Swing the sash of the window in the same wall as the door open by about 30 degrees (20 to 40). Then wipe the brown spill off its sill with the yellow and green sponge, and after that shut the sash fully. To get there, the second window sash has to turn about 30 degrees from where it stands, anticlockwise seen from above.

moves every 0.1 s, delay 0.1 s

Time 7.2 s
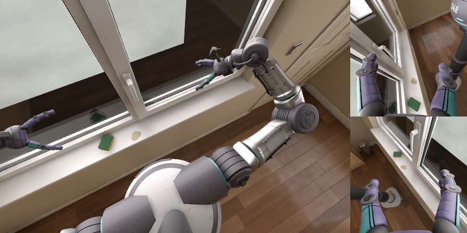C565 R520601334423563510510497599083t500450596i508549597m492549597e586603296 L418600286580544541523541412083t500550596i508451597m492451597e399589215

hold
R500501500 L500501500
R500505500e500505500 L500505500e500505500
R500510500e500511500 L500510500e500511500
R500514500e500515500 L500514499e500516500
R500518500e500519500 L500518499e500519500
R500523499e501523500 L500523500e500521500
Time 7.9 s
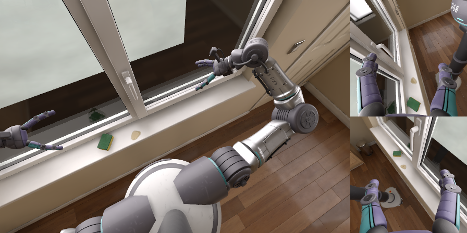C565 R520601334423563510510497599083t500450596i508549597m492549597e586604296 L418600286580544541523540412083t500550596i508451597m492451597e399590215

R500526499e501524499 L500525500e499522500
R500522500e501521499 L500523500e499521500
R500519500e500519500 L500520500e500519500
R500518500e500519500 L500518500e500519500
R500519500e500519500 L501518500e500519500
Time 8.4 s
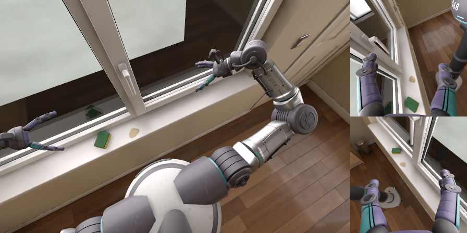C565 R520603334423563510510497599083t500450596i508549597m492549597e587605296 L418602286580544541523541412083t500550596i508451597m492451597e398590215

R500519500e500519500 L501519500e500519500
R501518499e500519500 L500518499e500519500
R501517499e500519500 L500518499e500519500
R500520500e500520500 L500519500e500519500
R500520500e500519500 L500519500e500519500
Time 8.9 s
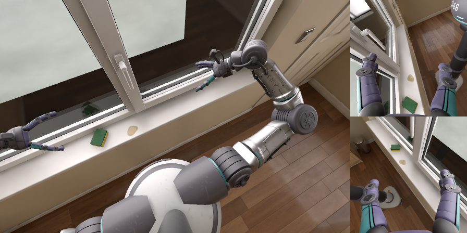C565 R520603334423563510510497599083t500450596i508549597m492549597e587604296 L418602286580544541523540412083t500550596i508451597m492451597e398589215

R500518500e500518500 L500519500e500519500
R500517500e500518500 L500518500e500519500
R500518500e500518500 L500517500e500518500
R500517499e500518500 L500517500e500517500
R500517499e500517500 L500517500e501517500
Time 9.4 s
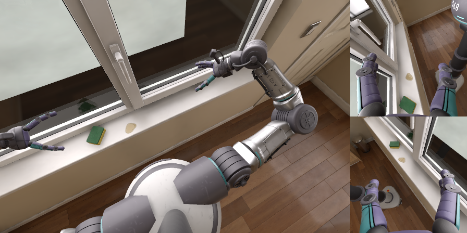C565 R520603334423563510510497599083t500450596i508549597m492549597e587605296 L418602286580544541523541412083t500550596i508451597m492451597e398590215

R500519500e500519500 L500519499e500519500
R500519500e500520500 L500519499e500520500
R500520500e500520500 L500520500e500520500
R500520500e500520500 L500520500e500520500
R500520500e500520500 L500520500e500520500
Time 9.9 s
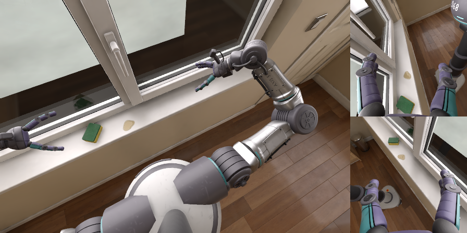C565 R520603334423563510510497599083t500450596i508549597m492549597e587605296 L418602286580544541523540412083t500550596i508451597m492451597e398590215

R500518500e500519500 L500518500e500520500
R500514500e499517501 L500515500e501518501
R500510500e499513501 L500510500e501514501
R500505500 L501505500
hold
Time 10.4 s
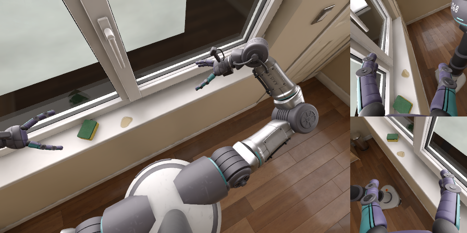C565 R520601334423563510510497599083t500450596i508549597m492549597e586602296 L418600286580544541523540412083t500550596i508451597m492451597e399588215

hold
hold
R499502500500501501500 L499502500499499500500
R490506501502503505500t500504500i500496500m500496500 L495511504497494500500
R479510503505506510500t500507500i500493500m500493500 L491523510493488501500
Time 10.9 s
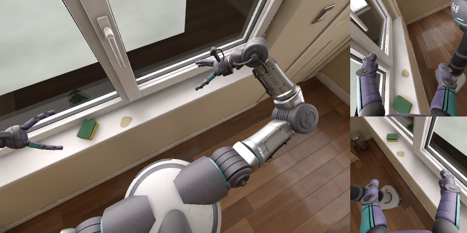C565 R519602334422562511512496599083t500450596i508549597m492549597e586604296 L418601286579545542525539411083t500550596i508451597m492451597e398589215

R467515507507511514500t500510500i500490500m500490500 L487535516489482501500
R460516512509514517500t500510500i500490500m500490500 L484541520487477501500
R464511514510514514500t500506501i500498501m500498501 L485538519488479501500
R472506515510512510500t500515501i500488501m500488501 L488531516490483500500
R475504516509512507500t500497499i500499499m500499499 L489527514491485500500
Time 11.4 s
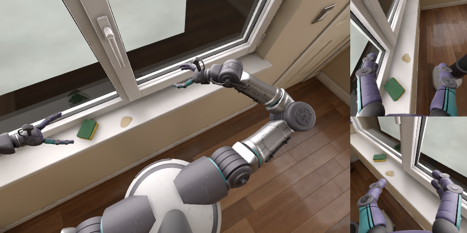C565 R503608340415541535533488594064t500462597i508538597m492538597e586604298 L411618295563555555551524418083t500550596i508451597m492451597e398590217

R477502513509511507500t500497499i500499499m500499499e485488515 L488526514491485500500
R479500508510509507500t500497499i500502499m500502499e486497515 L487525515491485500500
R481499506510509508500t500512500i500490500m500490500 L487524515491485500500
R481498504510509510500t500501500i500499500m500499500 L487525515490485500500
R477499498512510514500t500499500 L484533515489481501500
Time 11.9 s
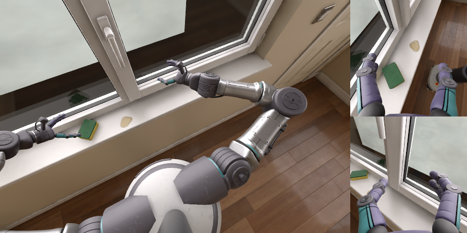C565 R489609346421520557553478582051t500469597i508531597m492531597e576600307 L403634304545566560575509435083t500550596i508451597m492451597e399588228

R473500492513511518500t500495499 L482542515488477502500
R471501486513510522500t500498499 L482547515487475502500
R470502482512509524500 L483548514487475502500
R471504480511508525500 L487541511489478502500
R473505479510508524500 L491530508492484502500
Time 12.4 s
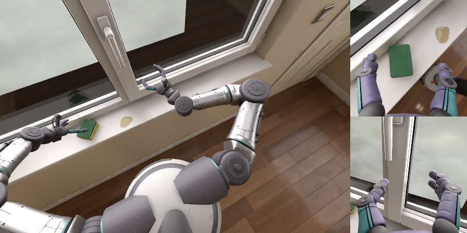C565 R476609341431483571573483567057t500465596i508534597m492534597e560607319 L394656311519580557594501467083t500550596i508451597m492451597e402591243

R478504482508507520500 L495516505495491501500
R483503486506506514500
R491502492503503508500 L501500499500500500500
hold
hold
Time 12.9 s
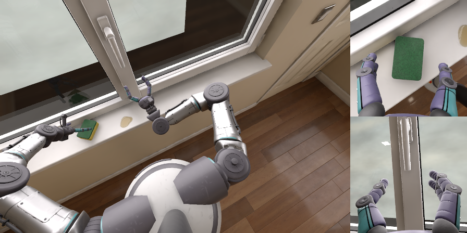C565 R465611333450454573582501557058t500465596i508534597m492534597e537618323 L392664313510584553598500482083t500550596i508451597m492451597e404594250

hold
R496495506501501500500t500504500i500499500m500499500
R490490512t500507500i500496500m500496500 L500500500
R486486518501501500500t500506500
R483484522501501500500t500503500i500496500m500496500
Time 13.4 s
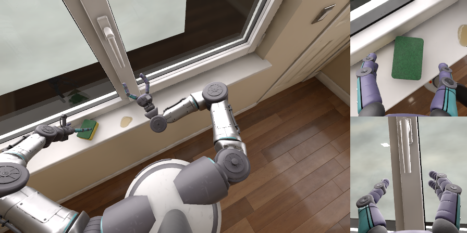C565 R463608337450453573583500556051t500469596i508532597m492532597e535615323 L392664313510584553598500482083t500550596i508451597m492451597e404594250

R482483523501501500500i500496500m500496500
R484483522t500501500i500496500m500496500
R487486519i500496500m500496500
R490490515t500503500i500495500m500495500
R492492511t500505500i500495500m500495500
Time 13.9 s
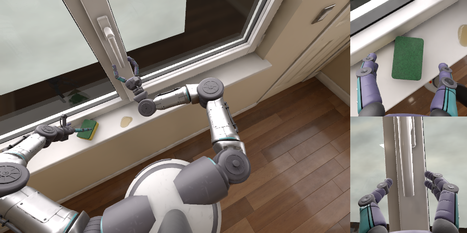C565 R454600349451452573583500555044t500472596i508526597m492526597e529611323 L392664313510584553598500482083t500550596i508451597m492451597e404594250

R494494509t500505500i500495500m500495500
R497496505t500505500i500495500m500495500
Rt500505500i500494500m500494500
Rt500505500i500494500m500494500
Rt500505500i500494500m500494500
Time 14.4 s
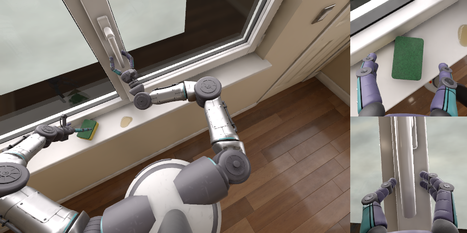C565 R452598352451452573583500555031t500478596i508520597m492520597e528610323 L392664313510584553598500482083t500550596i508451597m492451597e404594250

Rt500505500i500494500m500494500
R501500500t500505500i500494500m500494500
R505500503t500505500i500494500m500494500
R509500505501500500500t500505500i500494499m500494499e509502502
R513499507502500497500t500505500e514502502
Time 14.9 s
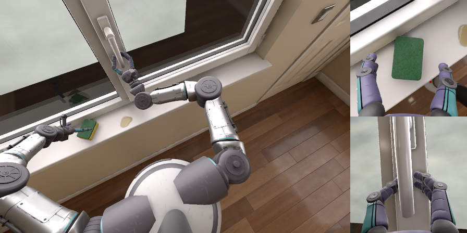C565 R453598353451452573583500555013t500486596i508510597m492510597e530610323 L392664313510584553598500482083t500550596i508451597m492451597e404594250

R515498509504501494500t500501500i500499500m500499500
R517496509506503491500t500512496i500494498m500494498 L501499500
R520495509508504488500t500527488i500486493m500486493
R522493510510503486500t500538477i500479486m500479486
R522492510510503485500t500537474i500481486m500481486
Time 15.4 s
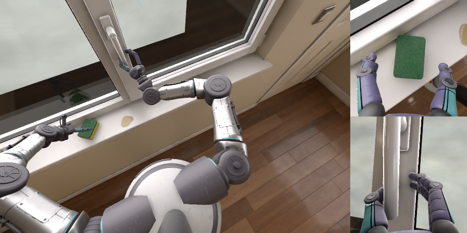C565 R460597356446453570583480551003t500485596i508499593m492499593e540606323 L392664314510584553598500482083t500550596i508451597m492451597e406593251

R521490508510503486500t500528480i500489493m500489493
R521489506510502486500t500519489i500497499m500497499
R520488504511502485500t500508498i500504504m500504504
R520486503511502486500t500501502i500509506m500509506
R520485503511501486500t500494504i500513507m500513507
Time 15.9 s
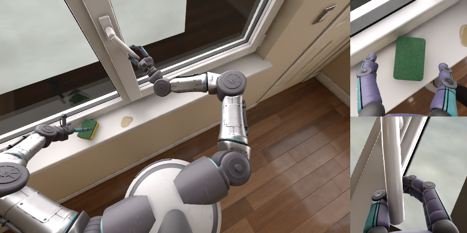C565 R465593359437457564576449540000t500497591i508492589m492492589e548600321 L392664313510584553598500482083t500550596i508451597m492451597e406593250

R518484503511501485500t500495506i500514507m500514507
R516483502511501485500t500497504
R515482503510501486500t500506500
R514481503511501486500t500512498
R513481502511501485500t500515496
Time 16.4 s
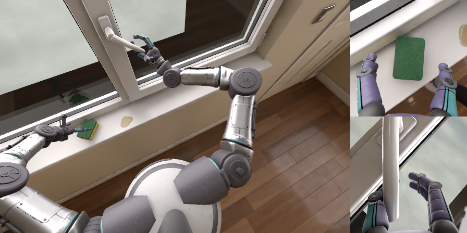C565 R470587361427463558559424525014t500481598i508506597m492506597e554594318 L392664313510584553598500482083t500550596i508451597m492451597e405593250

R512480501511500485500t500518495
R511480500511500486500t500520495
R510479499512500486500t500520494
R509478499512500485500t500520494
R508478498511500485500t500519493
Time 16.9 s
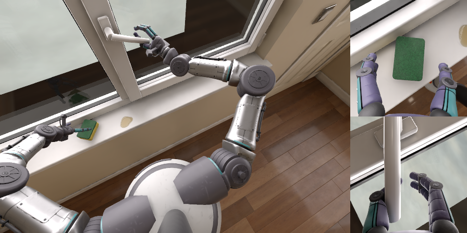C565 R472580361419472551536407507008t500487597i508507597m492507597e558587314 L392664313510584553598500482083t500550596i508451597m492451597e405593249

R507478497511499485500t500519493
R504478497511499485500
R502479498511499486500t500514494
R501483499509499490500t500511495
R501486498506500493500t500509496
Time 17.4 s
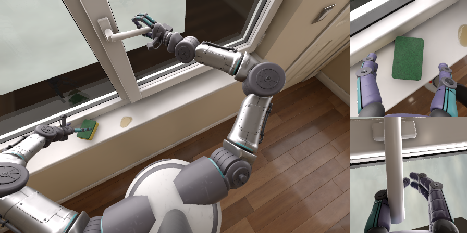C565 R472573361413485546511401489000t500498594i508507597m492507597e558583312 L392664313510584553598500482083t500550596i508451597m492451597e404593250

Rt500507497
Rt500506498 L501499499
Rt500506498
Rt500506498
R501495497t500506498
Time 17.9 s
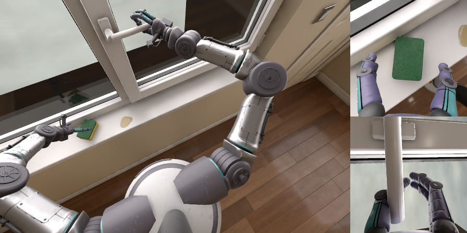C565 R472571361412486546508401485000t500496595i508507597m492507597e557582312 L392664313510584553598500482083t500550596i508451597m492451597e405593250

R498501495t500506499
R495508492t500506499
R495510488500498498500t500505499
R498509487499498498500t500501499
R504505485499497498500t500499500
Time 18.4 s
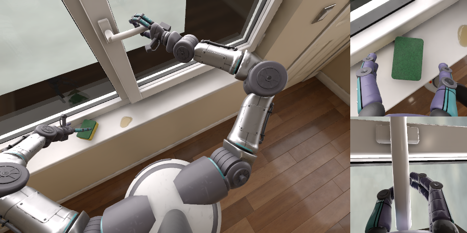C565 R471574358412486544508402484000t500500594i508507597m492507597e558580311 L392664313510584553598500482083t500550596i508451597m492451597e404594250

R510502482500496499500t500497501
R515501476500494500500t500497501
R520500469500493499500t500498500
R525499464500492499500
R529499461500491500500i500498499
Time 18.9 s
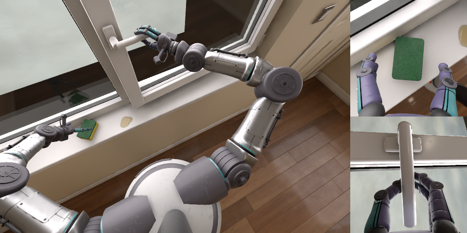C565 R478575345407487536508401485005t500491597i508509598m492507597e570584306 L392664313510584553598500482083t500550596i508451597m492451597e405594250

R531500460500490500500t500503498
R531500461500490499500i500497499
R532499463500490499500i500497499
R532499465500490500500t500502499
R531500468500490500500i500499500
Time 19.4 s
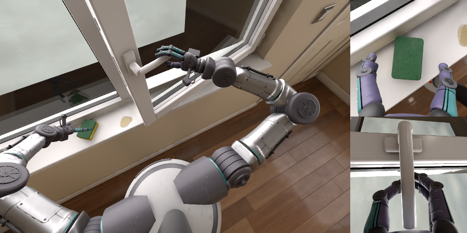C565 R494575325402487518510401487002t500493595i508507597m492507597e586602297 L392664313510584553598500482083t500550596i508451597m492451597e404594250

R529500470501491499500
R527500474501492499500t500499501i500501500
R525500477500493500500e507522485
R523499480500494500500
R520500483500494500500
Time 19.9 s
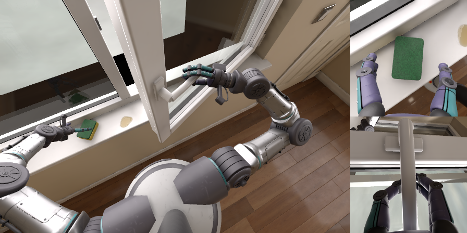C565 R508575311401488504512401488002t500493596i508507597m492507597e590615290 L392664313510584553598500482083t500550596i508451597m492451597e404593250

R518499486500495500500
R515499489500496500500
R512500491500497500500e502506492
R509500493500498500500e502504493
R505500496500498500500
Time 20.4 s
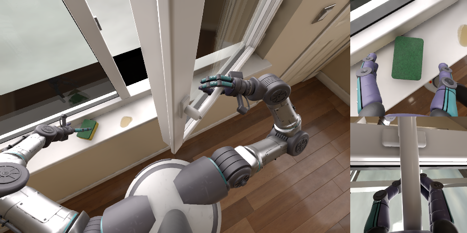C565 R518575303401488496513401489003t500493596i508507597m492507597e591622285 L392664314510584553598500482083t500550596i508451597m492451597e404593250

R503499498
hold
hold
hold
L501514503500501500500
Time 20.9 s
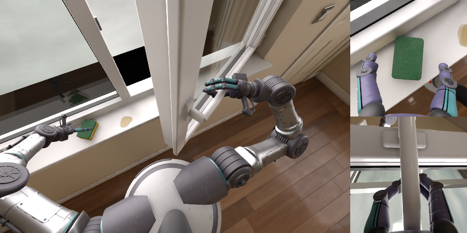C565 R519575302401488494513401489003t500493596i508507597m492507597e591623284 L392664313510584553598500482083t500550596i508451597m492451597e404594250

L502527507
L502530506500501500500
L501526504
R500500499 L501520503
L501515502
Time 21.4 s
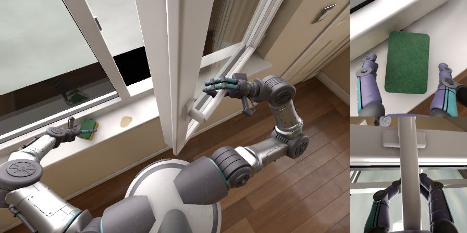C565 R519575302401488494513401489003t500493596i508507597m492507597e591623284 L392676316511584553598500481083t500550596i508451597m492451597e404604254

L500508501
L500502500
hold
hold
Lt500498500i500502500m500502500
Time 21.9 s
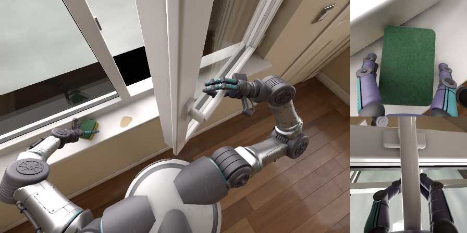C565 R519575302401488494513401489003t500493596i508507597m492507597e591623284 L393680316510584553598500481083t500550596i508451597m492451597e405607255

Lt500495500i500505500m500505500
Lt500492500i500508500m500508500
Lt500490500i500510500m500510500
Lt500490500i500511500m500511500
Lt500492500i500511500m500511500
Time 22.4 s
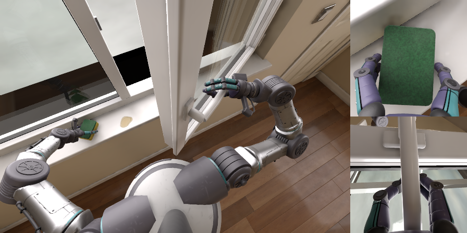C565 R519575302401488494513401489003t500493596i508507597m492507597e591623284 L393680316510584553598500481068t500540596i508461597m492461597e405607255

Lt500493500i500510500m500510500
Lt500494500i500504500m500504500
Lt500493500i500504500m500504500
Lt500493500i500505500m500505500
Lt500497500
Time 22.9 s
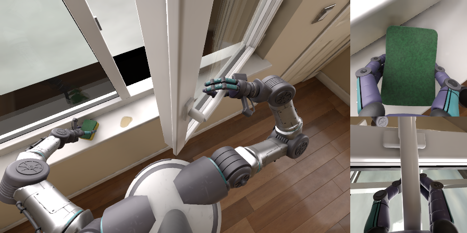C565 R519575302401488494513401489003t500493596i508507597m492507597e591623284 L393680316510584553598500481056t500535596i508467597m492467597e405607255

Lt500496500
Lt500486499i500511499m500511499
Lt500470493i500522496m500522496
Lt500461484i500531491m500531491
L500497500t500467485i500528491m500528491
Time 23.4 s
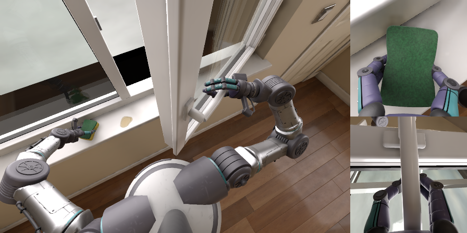C565 R519575302401488494513401489003t500493596i508507597m492507597e591623284 L393680316510584553598500481036t500523595i508476596m492476596e405607255

L500494500t500478491i500521494m500521494
L500491500t500489497i500513497m500513497
L500489500t500494500i500509499m500508499
L500493500t500496500i500507499m500506499
Lt500496500i500506499m500505499
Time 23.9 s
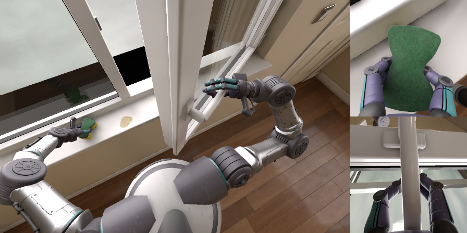C565 R519575302401488494513401489003t500493596i508507597m492507597e591623284 L393676316511584553598500481023t500516594i508482596m492483596e405604255

Lt500496499i500506499m500505499
Lt500495499i500505499m500504499
Lt500495499i500505499
Lt500495499i500505499m500504499
L501499500i500505499
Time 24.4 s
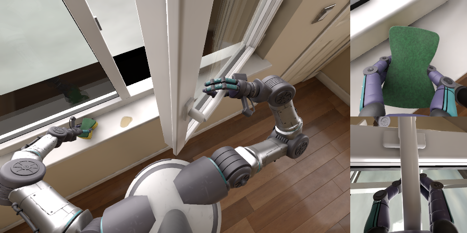C565 R519575302401488494513401489003t500493596i508507597m492507597e591623284 L393676317510584553598500481034t500524596i508479597m492479597e405604254

L508500501t500494499i500505499
L516500502500501500500m500505500
L526500504500502500500
L533500505500502500500t500493500
L536501505500502500500
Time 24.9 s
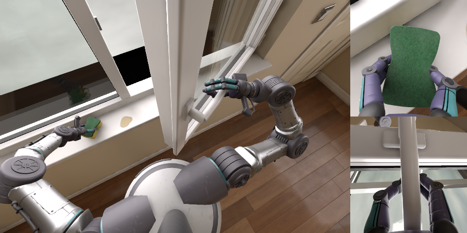C565 R519575302401488494513401489003t500493596i508507597m492507597e591623284 L399676318511584552598500479038t500526596i508477597m492476597e406602256

L536501505500502500500i500506499
L535503507500502500500
L533506510
L533509513t500492499
L532509515500501500500
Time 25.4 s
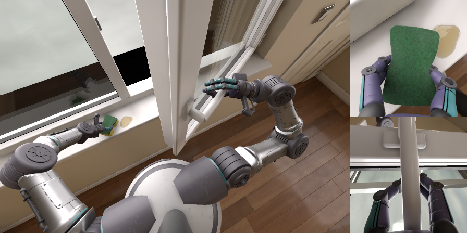C565 R519575302401488494513401489003t500493596i508507597m492507597e591623284 L420678322513585552597500476039t500527597i508477597m492476598e416599266

L532505516
L532501516
L533500516t500493499
L533500517
L532500517
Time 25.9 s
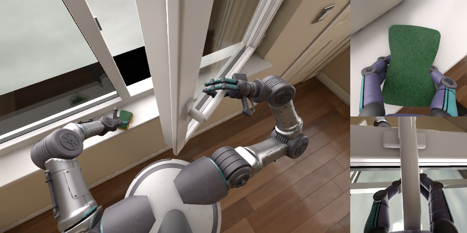C565 R519575302401488494513401489003t500493596i508507597m492507597e591623284 L438680331513585552597500475039t500527597i508477597m492476598e430600276

L531500515
L517500504
L499500492
L481500485
L469500482
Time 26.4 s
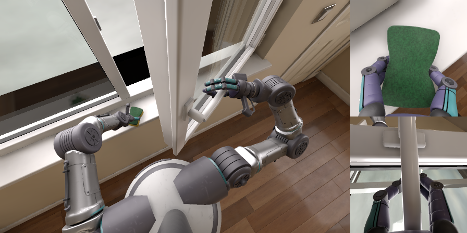C565 R519575302401488494513401489003t500493596i508507597m492507597e591623284 L446680333513585552597500475040t500527596i508477597m492476598e433599277

L465500481
L464499481
L464498481
L464496482
L465493484
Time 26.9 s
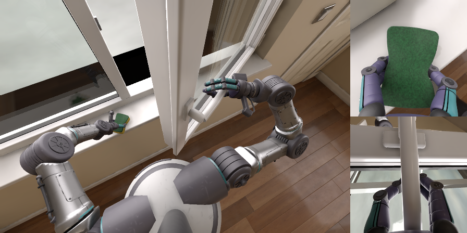C565 R519575302401488494513401489003t500493596i508507597m492507597e591623284 L427680323513584552597500475040t500527596i508477597m492476598e416599266

L465490486500499500500
L463492490500498500500
L461496494500498500500
L460498496500498500500
L461499497500498500500
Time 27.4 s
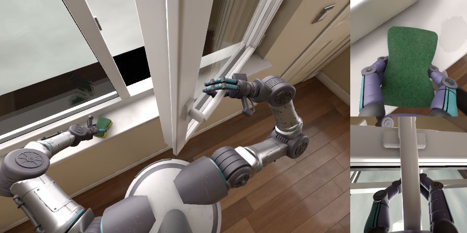C565 R519575302401488494513401489003t500493596i508507597m492507597e591623284 L409676318512584552597500477040t500527596i508477597m492476598e408599258

L466501498500498500500
L474504498500498500500
L486507499
L495509499
L499507500
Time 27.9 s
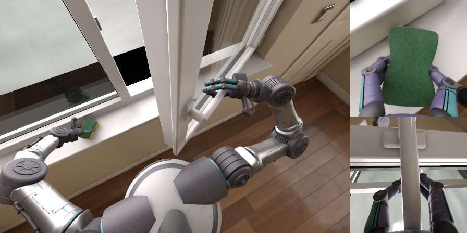C565 R519575302401488494513401489003t500493596i508507597m492507597e591623284 L393678317511584553598500480040t500527596i508477597m492476598e405607255

hold
hold
hold
R498498493499498500500 Lt500494500i500504500m500504500
R496497488499496500500 Lt500503501i500495501m500495501
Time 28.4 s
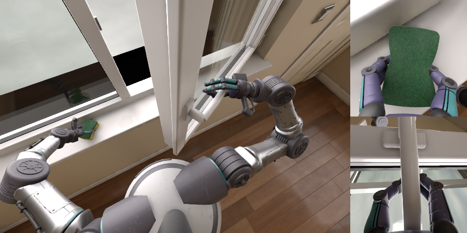C565 R519575301401488494513401489003t500493596i508507597m492507597e591623284 L392680317511584553598500480040t500527596i508477597m492476598e405607255

R491498494 Lt500514501i500483501m500484500
R486499503500500500500 L500499500t500517499i500481499m500481498
R482499511500503500500 Lt500514498i500483498m500484498
R476500518500505499500 L499500500t500508498i500491498m500491498
R471500523500506499500 Lt500502499i500497499m500497499
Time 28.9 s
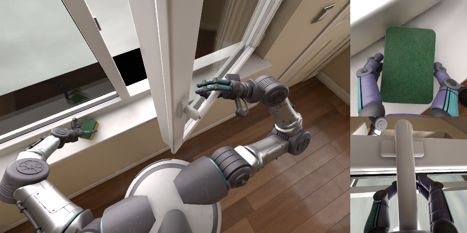C565 R514574301401487493513401490003t500493596i508507597m492507597e591619287 L392679317510584553598500480076t500544597i508457598m492457597e404607255

R469500527500507500500 L499498500
R470500529500508501500 L500491498i500501500
R471500530500508500500 L499483495
R472500530500508500500 L499473492e496477488
R473499530500508500500 L500466490e497471485
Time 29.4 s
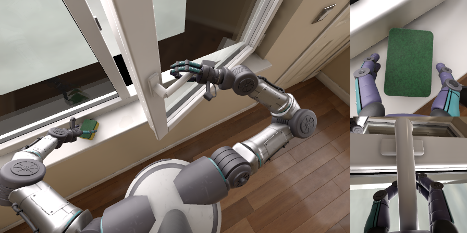C565 R498574316401488507511401489003t500493596i508507597m492507597e587605295 L392676316510584553598500480080t500546596i508455597m492454596e404603254

R474499531500509500500 L501466484e498468481
R475500532500509500500 L503469478
R476500532500508501500 L505474472
R478500532500507501500 L507478470
R480500530500507500500 L507483474
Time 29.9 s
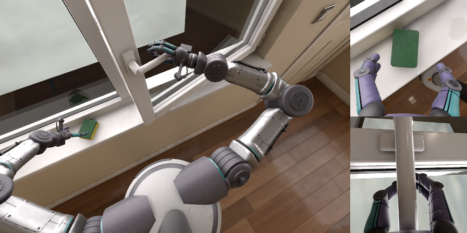C565 R483574335404487523510401487003t500493596i508507597m492507597e574591306 L394658304510584553598500480080t500546596i508455597m492454596e403584239

R482500528500507500500 L506488480
R484499526500506500500 L503494489
R485499524499506500500
R487500522499506500500
R489500520500505500500
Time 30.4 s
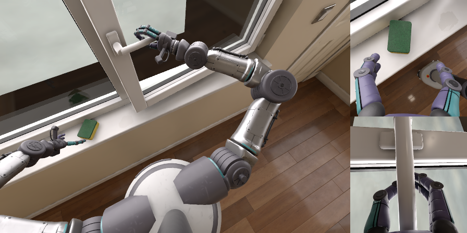C565 R474574350407488535508401486003t500493596i508507597m492507597e563585311 L396653297511584553598500480080t500546596i508455597m492454596e404580234

R491500518500504500500
R492500516500504501500
R494500514500503501500
R495499511500503500500
R496499509
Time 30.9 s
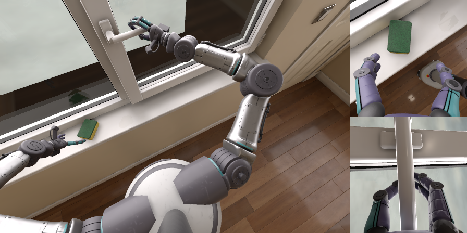C565 R469574359410487541508401486003t500493596i508507597m492507597e556585314 L396653297511584553598500480080t500546596i508455597m492454596e404580234

R496499507500502500500
R498500505
R499500503
R500500504500501500500
R499500504
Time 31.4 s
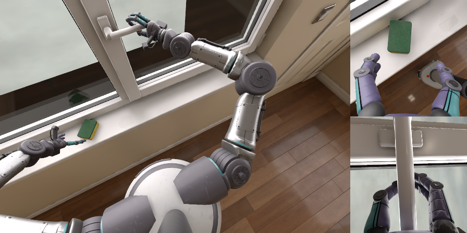C565 R468574362411487544507401486003t500493596i508507597m492507597e553586315 L396653297511584553598500480080t500546596i508455597m492454596e404580234

R498499503500501500500
R497499503
R496499502
R495500502
R496500502
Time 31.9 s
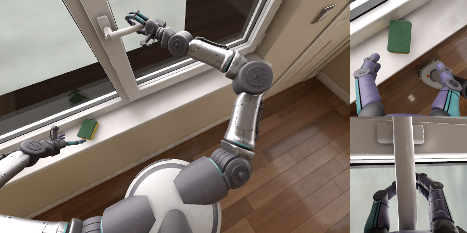C565 R467574364412487545507401486003t500493596i508507597m492507597e551585316 L396653297511584553598500480080t500546596i508455597m492454596e404580235

hold
hold
hold
hold
hold
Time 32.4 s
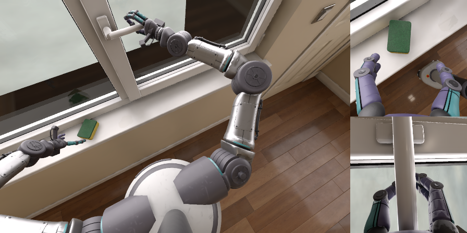C564 R466574365412487545507401486003t500493596i508507597m492507597e551585316 L396653297511584553598500480080t500546596i508455597m492454596e403580235

L498500501
hold
hold
hold
R496504502
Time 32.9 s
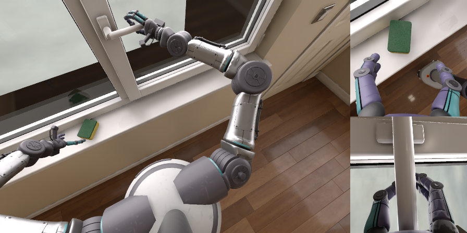C564 R466574365412487546507401486003t500493596i508507597m492507597e551585316 L395653297511584553598500480080t500546596i508455597m492454596e403580235

R495509503
R495513503498499502500 L498501502
R497513502496499506500
R497517501492500509500 L500500501
R495519501490500513500
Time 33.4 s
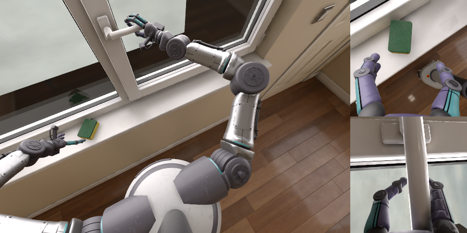C564 R465578365413484546512401490004t500493596i508507597m492508597e551588318 L395653297511584553598500480080t500546596i508455597m492454596e403581235

R494519500489500516500i500499500m500498499
R493519500488500516500m500497499
R491518499488500516500
R491517498488500517500m500497499
R491518496488499517500
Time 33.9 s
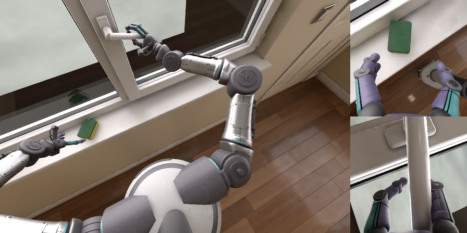C564 R463584364419473552537408510004t500493596i508507597m492508597e548595321 L395653297510584553598500480080t500546596i508455597m492454596e403581235

R491518494488499516500m500496499
R492518491489499516500
R494519489489499517500
R494519487489499517500m500496500
R492518486489499517500
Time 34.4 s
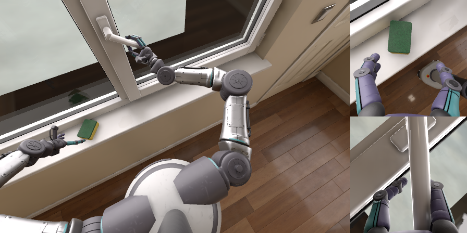C565 R462590361426464557558423527004t500493596i508507597m492508597e546601322 L395653297510584553598500480080t500546596i508455597m492454596e403581235

R490517485489499517500m500494499
R489516484488498516500i500496499e486521503
R488513485489498516500i500494498m500492498
R485510486489498516500i500491497m500491498
R482508487489498516500i500488497
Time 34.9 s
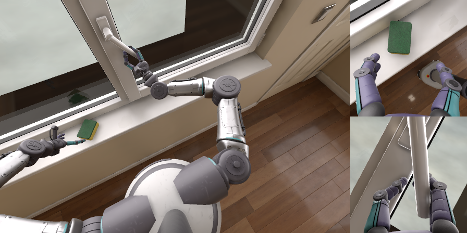C565 R458597355437457564577453544008t500493596i508514598m492510598e539611323 L395653297510584553598500480080t500546596i508455597m492454596e403581234

R482506486489498516500i500487496m500490497
R482505486490497516500i500486496m500489497
R481503486490497516500i500485495
R482502486491498515500i500484495m500489497
R484501487492498513500i500484495m500489497
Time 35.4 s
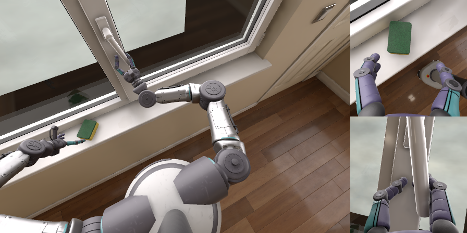C565 R451598351447453571583486554007t500493596i508512598m492509597e528616322 L395653297510584553598500480080t500546596i508455597m492454596e403580234

R487500488495498509500i500483495m500489497
R489500490497499506500i500483494m500489497
Ri500482494
Ri500482493
hold
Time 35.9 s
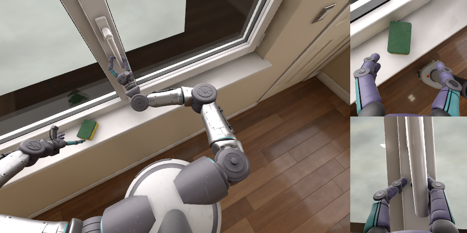C565 R448598350451452573583500556004t500493596i508510597m492506597e524617321 L395653297510584553598500480080t500546596i508455597m492454596e403580234

Ri500482493m500491497
Rt500498500i500484493m500493497
R497500495t500495500i500487494m500498498
R501500498t500491500i500492495m500503498
R505500500t500489500i500498496m500510499
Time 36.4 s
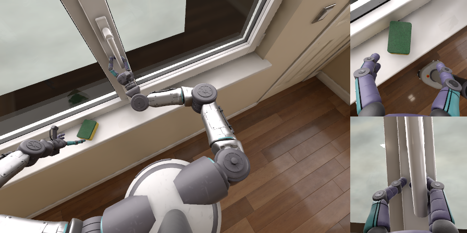C565 R449598350450452573583499556005t500490596i508507596m492504596e526617321 L395653297511584553598500480080t500546596i508455597m492454596e403581234

R507500501t500489500i500505498m500516500
R506500502t500489500i500512500m500518502
R505500501t500489500i500519502m500517502
R503501499t500488500i500521503m500515501
R502502497t500488500i500520502m500513500
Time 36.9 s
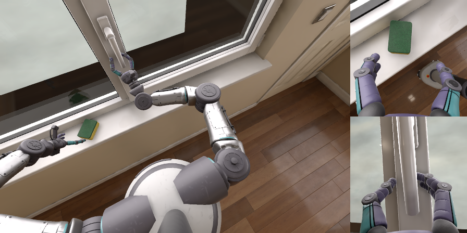C565 R452598351451452573583500556038t500473596i508519595m492525597e529618322 L396653297511584553598500480080t500546596i508455597m492454596e404581235

R505505492t500488500i500517501m500512500e505506500 L500500499
R509508486t500488500i500514500m500512500e509508500 L500500499
R514512480t500488500i500513500m500512500e511511499
R517516475t500491500i500511500m500511500
R518518473t500493500
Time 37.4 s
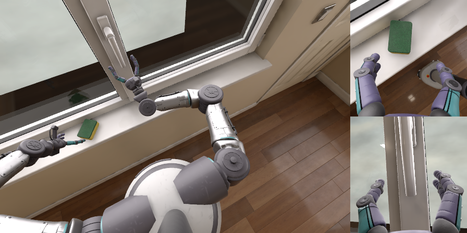C565 R457603344451452573583500556078t500455596i508544597m492544597e534622322 L395654297511584553598500480080t500546596i508455597m492454596e404581234

R518517473
R515514478
R511510484
R506506491
hold
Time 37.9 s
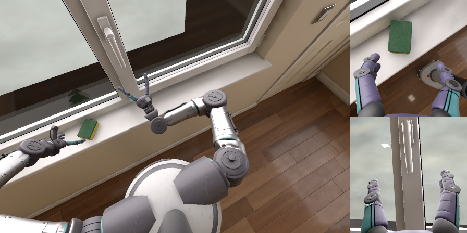C565 R465611332451452573583499556083t500450596i508549597m492549597e538627321 L395654297511584553598500480080t500546596i508455597m492454596e404581234

hold
hold
hold
hold
hold
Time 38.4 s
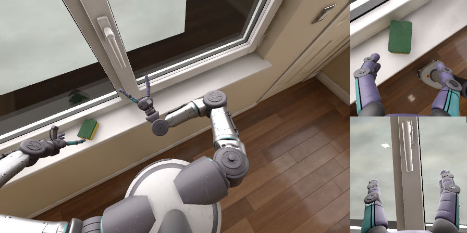C565 R465611332451452573583499556083t500450596i508549597m492549597e538627321 L395654297511584553598500480080t500546596i508455597m492454596e404581234

hold
hold
hold
hold
hold
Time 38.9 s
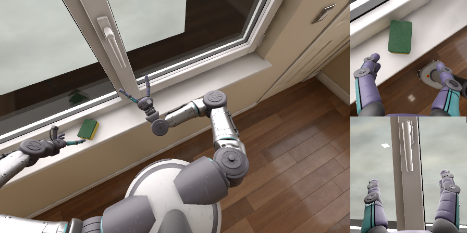C565 R465611332451452573583499556083t500450596i508549597m492549597e538627321 L395654297511584553598500480080t500546596i508455597m492454596e404581234

hold
hold
hold
hold
hold
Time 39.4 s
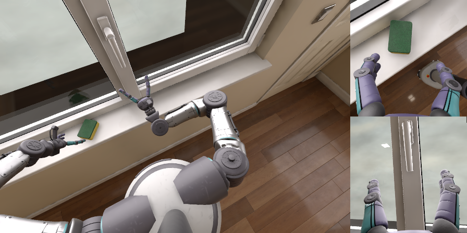C565 R465611332451452573583499556083t500450596i508549597m492549597e538627321 L395654297511584553598500480080t500546596i508455597m492454596e404581234

done
